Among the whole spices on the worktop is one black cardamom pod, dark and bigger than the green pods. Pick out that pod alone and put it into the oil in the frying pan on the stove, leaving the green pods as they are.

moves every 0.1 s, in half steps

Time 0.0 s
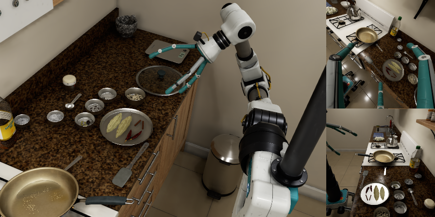C541 R523682494428568484500523597175t500404700i583548700m417548700e613707531

R502498496
B501497500
B503490500
B506479500
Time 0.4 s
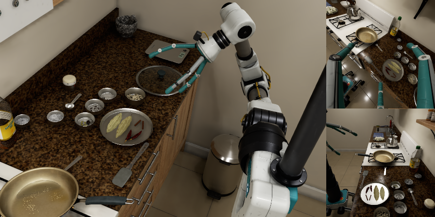C541 R523681495428568484500523597175t500404700i583548700m417548700e613708533

B509468500
B512459500
B514452500
B515446500
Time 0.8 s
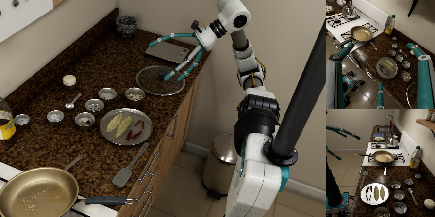C541 R522681515428568484500523597175t500404700i583548700m417548700e612709549

B516442500
B517441500
B518441499
B517442499
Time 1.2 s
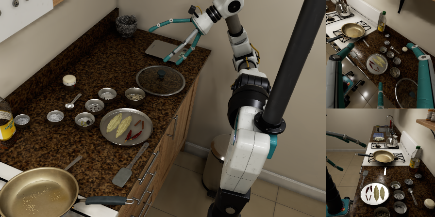C541 R521682542428567484500524597175t500404700i583548700m417548700e611709575

B516446500
B514451500
B512458500
B509467500
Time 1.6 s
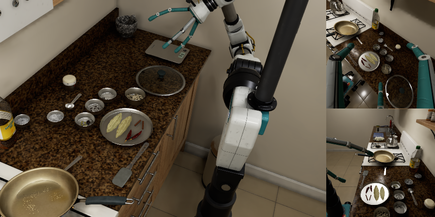C541 R520682563428568484500524597175t500404700i583548700m417548700e610707598

B506477500
B504488500
hold
hold
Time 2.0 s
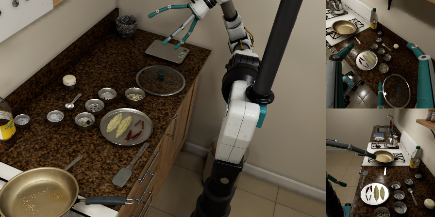C541 R519682567428568484500523597175t500404700i583548700m417548700e610706605

hold
hold
hold
hold
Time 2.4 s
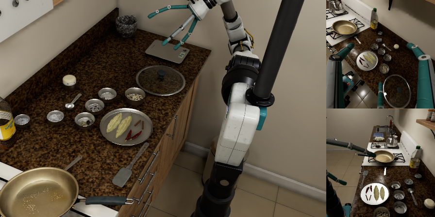C541 R519682566428568484500523597175t500404700i583548700m417548700e610707604

hold
hold
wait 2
R502498496
Re482520497
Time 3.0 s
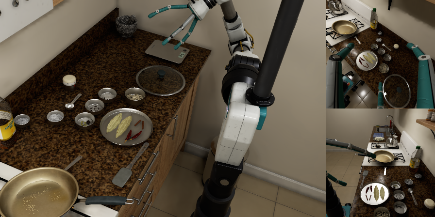C541 R520682567428568484500523597175t500404700i583548700m417548700e610708604

Re470524497
Re458532497
Re456530496
Re456530496
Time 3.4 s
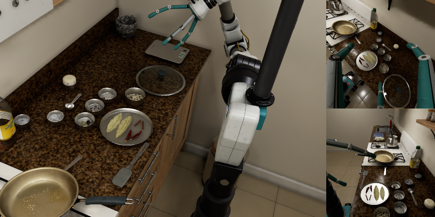C541 R520682567428567484500523597175t500404700i583548700m417548700e604710604

R497500500503498500500t500504500i496498500m504498500e455528494
R487512506511494498500t500510500i492495500m508495500e461528495
R472526514520488496500t500512500i490494500m510494500e471524494
R456540517529480493500t500511500i490495500m510495500e485518495
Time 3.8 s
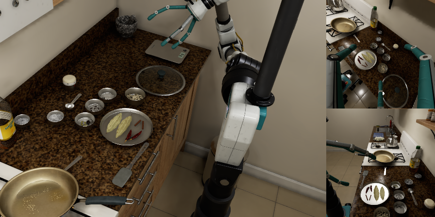C541 R518684568429569485497519598160t500414700i575543700m425543700e598713604

R445548519534476494500t500511500i490495500m510495500e496512496
R438554517537474494500t500511500i490495500m510495500
R436554512539472493500t500511500i491494500m509494500
R433554506539470493500t500511500i491494500m509494500
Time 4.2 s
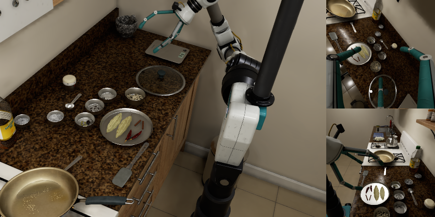C541 R508693572434574489483500599132t500428700i563537700m437537700e598712604

R431554500537468491500t500511500i491494500m509494500
R428554494536468492500t500511500i490494500m510494500
R428552488535468491500t500511500i490495500m510495500
R431548486532468491500t500511500i490495500m510495500
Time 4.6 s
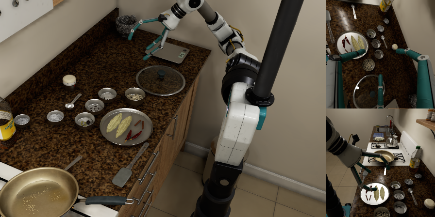C541 R497703572440580494465481592104t500442700i551529700m449529700e599704607

R436544482527470492500t500512500i490494500m510494500e491426514
R437544480525472492500t500512500i490494500m510494500e458472507
R438542478523472490500t500512500i490494500m510494500e422522499
R432544472523470490500t500512500i490494500m510494500e394552489
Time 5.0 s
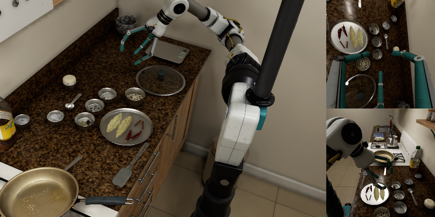C541 R487711570446584497450470581075t500458700i538522700m462522700e592696608

R427548466525468486500t500512500i489494500m511494500e386550483
R426550461526466485500t500513500i489494500m511494500e387544477
R423552458525462483500t500513500i489494500m511494500e383546467
R422554454524462482500t500513500i489493500m511493500e385542460
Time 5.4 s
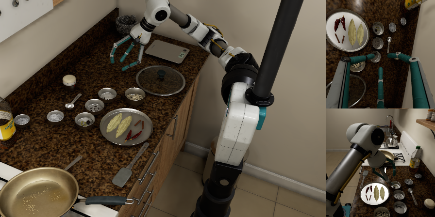C541 R475720565453588499432465565043t500474700i525515700m475515700e572705604

R422556451522462480500t500513500i489493500m511493500e388534455
R425554449521462479500t500506500i489494500m511494500
R427554447520462477500t500505500i495497500m505497500
R428556446519462476500t500503499i497498499m503498499
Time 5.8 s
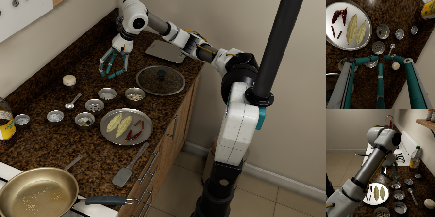C541 R463730558465594500416468544016t500485700i512507700m488507700e552709596

R430558445516462473500t500502500i499499500m501499500
R431558443513462472500
R434558443512464471500i499500500
R438558442509466468500e413484438
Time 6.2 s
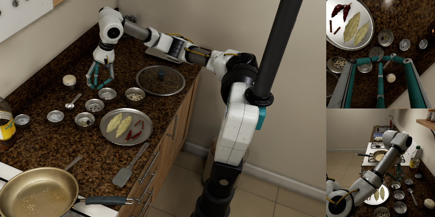C541 R452740549480598502405480523014t500487700i512506700m488506700e536709587

R443560444508466466500e415464439
R448556447505470466500e420450443
R456550456502474469500e428452443
R465542464500480473500e440460447
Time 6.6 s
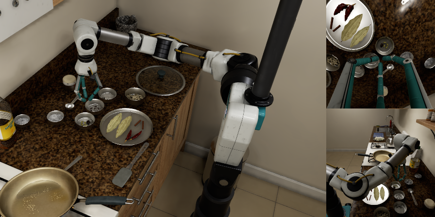C541 R445750541500600503400500505013t500487700i511507699m488506700e522702576

R478532472500484479500e456472456
R486520481501490486500e469478468
hold
hold
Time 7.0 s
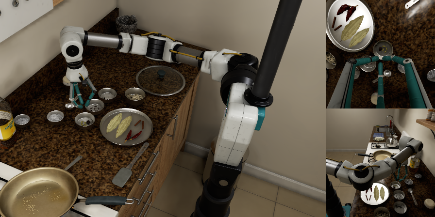C541 R442755537510599504401510498013t500487700i511507699m488506700e515698570

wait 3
R502498496
hold
R503496495
hold
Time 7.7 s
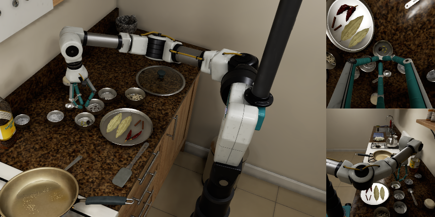C541 R442755537510599504401510497013t500487700i511507699m488506700e515698570

hold
hold
R506510495e504500504
R512522489497500500500e506498510
R518536487e510498515
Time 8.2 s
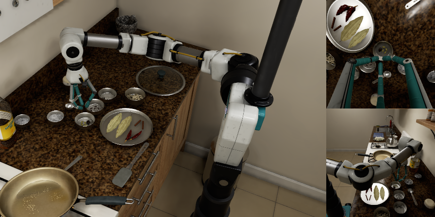C541 R442757537510599504401510497013t500487700i511507699m488506700e516698570

R519544486e510498515
R519550488497500500500
R516552491
R513552494
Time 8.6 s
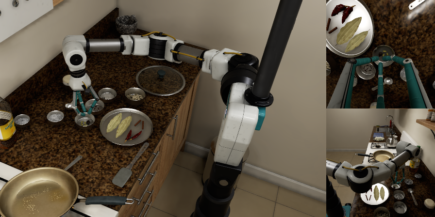C541 R445765535510599502401510497013t500487700i511507699m488506700e518699573

R510548496499500499500
R509542498
R506534498
R503526497
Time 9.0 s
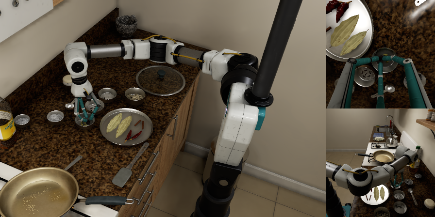C541 R446772535511599502401511497013t500487700i511507699m488506700e519702573

R503518497
R504514499
R504508499
R503504497
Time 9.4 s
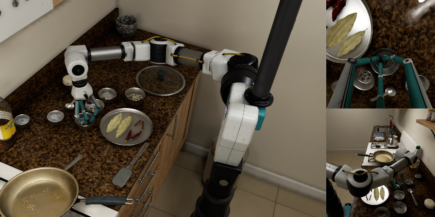C541 R447775535511599502401511497013t500487700i511507699m488506700e519704573

hold
hold
hold
hold
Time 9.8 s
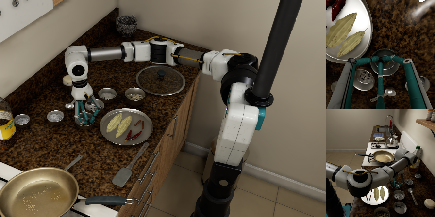C541 R447775535511599502401511497013t500487700i511507699m488506700e519704573

hold
Rm501500499
Rt500500499
hold
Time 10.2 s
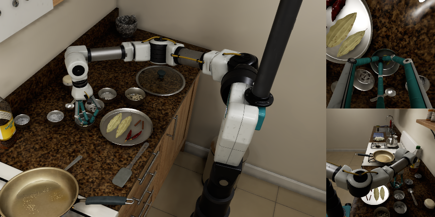C541 R447775535511599502401511497013t500487700i511507699m489506699e519704573

hold
Rm500501500
Ri500499500
Rt500504499i494496498m506497498
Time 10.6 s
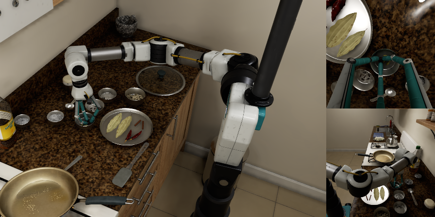C541 R447776535511599502401511497013t500487699i511506699m489507699e519704573

Rt500506498i492495497m508495497
R501498499i492495497
hold
Rt500505499m507495498
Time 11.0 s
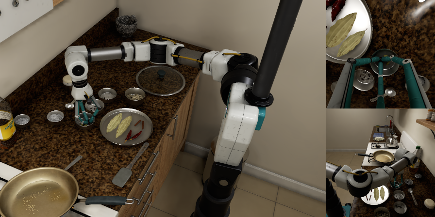C541 R447776535511599501401511497008t500489698i508505698m491505698e519704572

hold
hold
Rt500505498
hold
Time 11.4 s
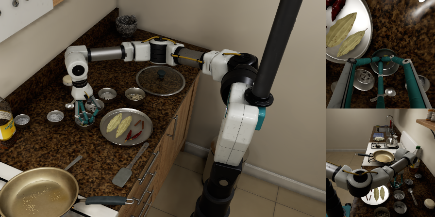C541 R447775535511599501401511497007t500489698i508505698m492505699e519704573

hold
R503496497
R503492497
R500484497
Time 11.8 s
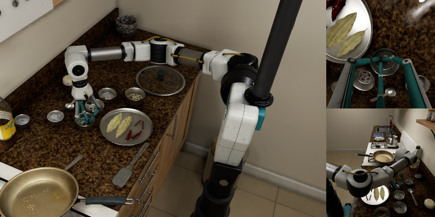C541 R447775535511599502401511497007t500490698i508505698m492505699e519704573

R497474497i494495498m507495497
R497452497
R497426497
R497410497
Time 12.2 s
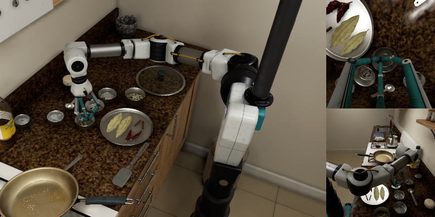C541 R446769535511599501401511497007t500490698i508505699m491505699e518701573

R499410496e490446504
R500432497t500504499i495494497e493452504
R500460497
R501482499
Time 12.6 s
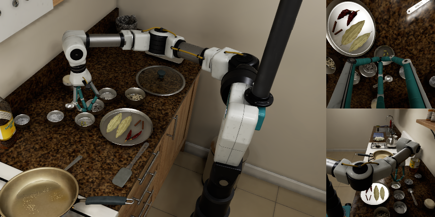C541 R446757535511599502401511497007t500490698i508504699m491505699e517693573

hold
hold
hold
R502488487501500510500
R503476473499500520500
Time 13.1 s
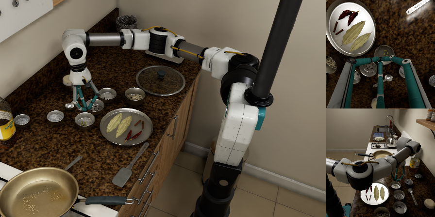C541 R446757534510599502401510497007t500489698i508504699m492505699e517692574

R502462451499500533500
R499452429498500540500
R495450406496500544500
R491450388493498543500
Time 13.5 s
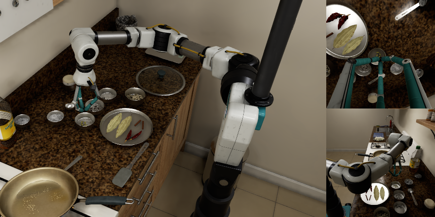C541 R444750525490599501401490497007t500489698i508504699m492505699e521692578

R487456376492498539500
R486460369491498535500
R483468366490500528500
R482474364490500525500
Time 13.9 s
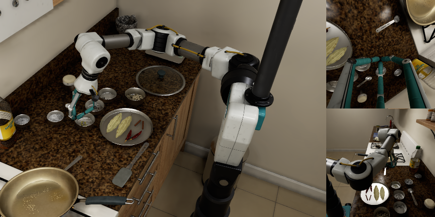C541 R440744504470595496405470497007t500489698i508504699m492505699e517691574

R480480363489498521500
R482486361489498518500
R480492363488498516500
R479496361489498515500i496494497m508496496e459516427
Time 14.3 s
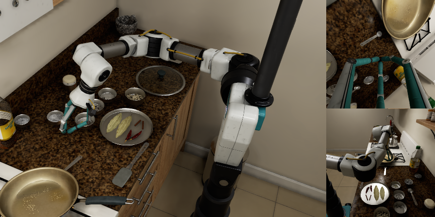C541 R436741482460591490409460499007t500489698i508504699m492505699e510692563

R477502363489498512500e460520418
R479508361488498511500
R479514364488498508500
R480522366488498508500i494495498m506494497
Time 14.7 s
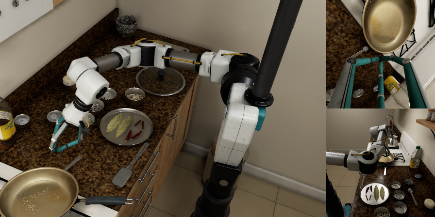C541 R431742459455588484411454501007t500489698i509503698m493505698e503694548

R480530368490498506500
R478540373488498505500
R481548388490496504500
R485552407491498502500e493538432
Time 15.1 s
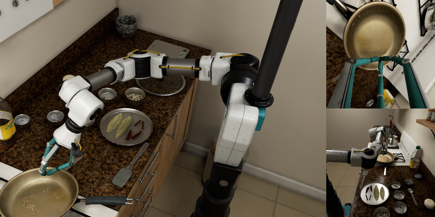C541 R428748438453586479412453503007t500489698i508503699m492505698e499698533

R490546431494498502500t500506498i493495497m508494496
R494536454t500505499i495496498m506495497
R499522474
hold
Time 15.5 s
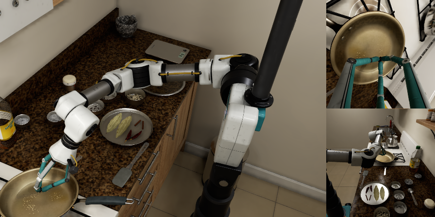C541 R426755429453585476412452503007t500489698i508504699m492504698e498702526

R500502494499500501500
hold
hold
hold
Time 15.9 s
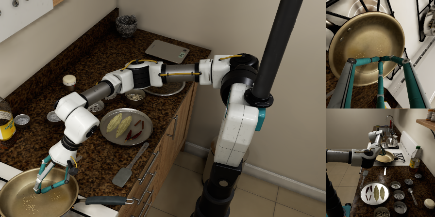C541 R426755428452584476413452504007t500489699i508504699m492505698e499702526

R496506511
R491514526
R485526540
R483534541
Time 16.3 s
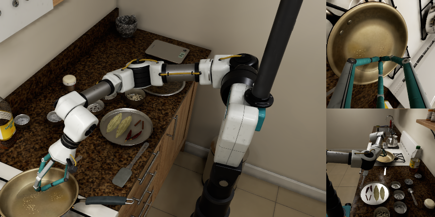C541 R424758433452584476413452504007t500489699i508504699m492505698e499704529

R483544539
R487550530
R492546521
R496536511
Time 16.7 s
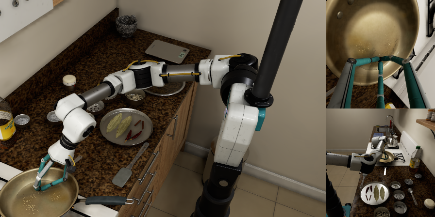C541 R422766438452584476413452504007t500489699i508504699m492505698e501707533

R498520504i494496497m506494497
hold
hold
hold
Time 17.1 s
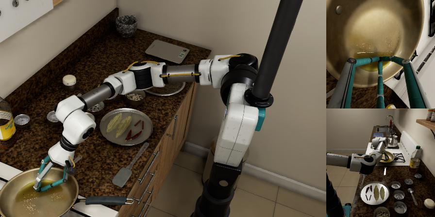C541 R421768438452584476413452504007t500489699i508504699m491504698e501708533

hold
hold
Ri496495498
hold
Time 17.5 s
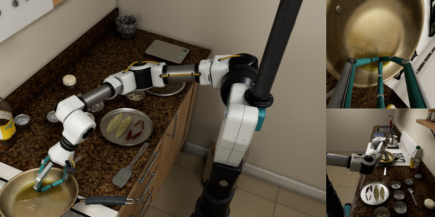C541 R421768439452584476413452504007t500489699i508504699m491504698e501708533

hold
hold
hold
hold
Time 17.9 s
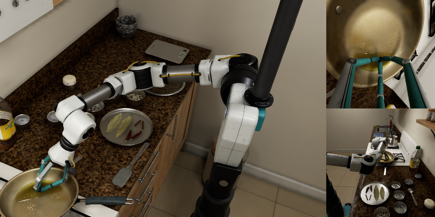C541 R421768438452584476413452504007t500489699i508504699m491504698e501708533

hold
R503494497t500504499i497496498m505497498
R503488497t500501500i499499500m501499500
R504478499t500499500i501500500m499500500
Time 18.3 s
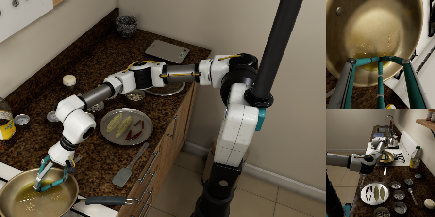C541 R421767438452584476413452504008t500488699i508504699m491504699e501708533

R506466500t500498500i501501500m499500500
R508448501t500496500i505503500m496502500e497482508
R513430502t500490501i510506501m491506501e495474510
R519410507t500486501i514509501m487509501e495464515
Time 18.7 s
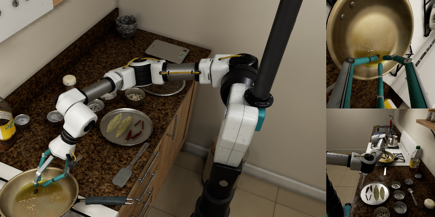C541 R423759439452584476413452504023t500481699i515508699m485508699e501705534

R525396510t500483500i516510500m484510500e494454521
R532386515t500482500i516510500m484510500e494448524
R537386515t500486500i513508500m486508500
R541386517
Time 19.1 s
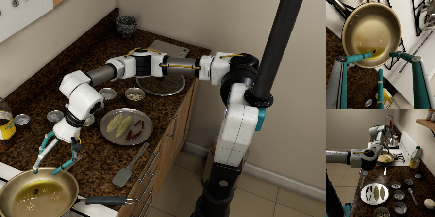C541 R428741442452584476413451504066t500460700i534520700m466519699e500697538

R546392518
R541408517m499501500
R535428512
R522454507
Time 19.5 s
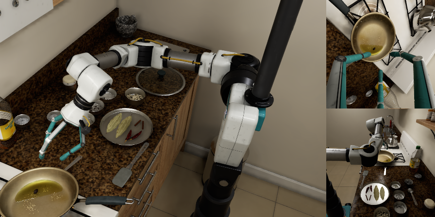C541 R434726445452584476413451504070t500459700i535521700m464521699e500689542

hold
hold
hold
hold
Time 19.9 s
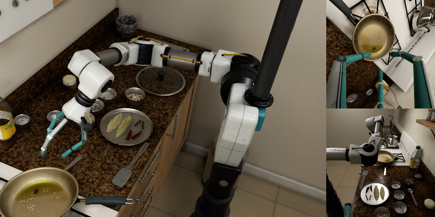C541 R435724445452584476413452504070t500459700i535521700m464521699e500687542

hold
hold
hold
hold
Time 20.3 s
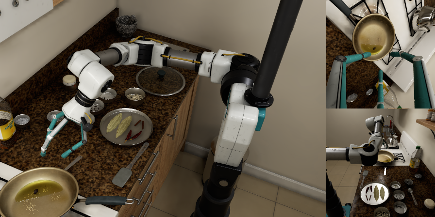C541 R435724445452584476413452504070t500459700i535521700m464521699e500687542

hold
hold
hold
hold
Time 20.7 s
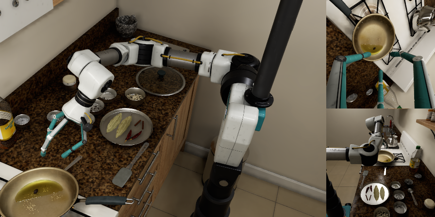C541 R435724445452584476413452504070t500459700i535521700m464521699e500687542

hold
hold
hold
hold
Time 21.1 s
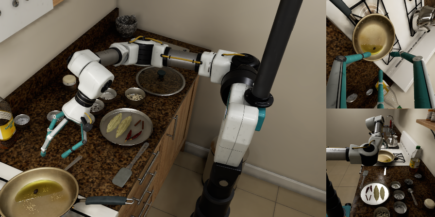C541 R435724445452584476413452504070t500459700i535521700m464521699e500687542

hold
hold
hold
hold
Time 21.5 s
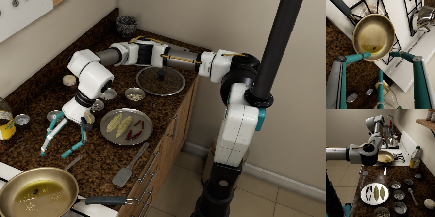C541 R435724445452584476413452504070t500459700i535521700m464521699e500687542

hold
hold
hold
hold
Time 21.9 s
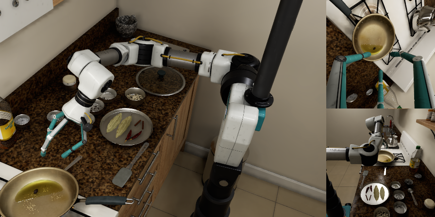C541 R435724445452584476413452504070t500459700i535521700m464521699e500687542

hold
hold
hold
hold
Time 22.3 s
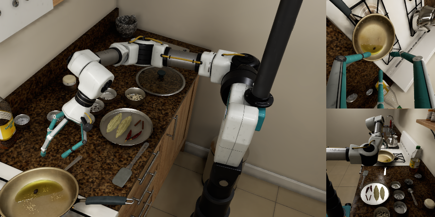C541 R435724445452584476413452504070t500459700i535521700m464521699e500687542

hold
hold
hold
hold
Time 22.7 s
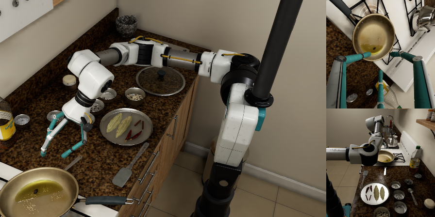C541 R435724445452584476413452504070t500459700i535521700m464521699e500687542

done
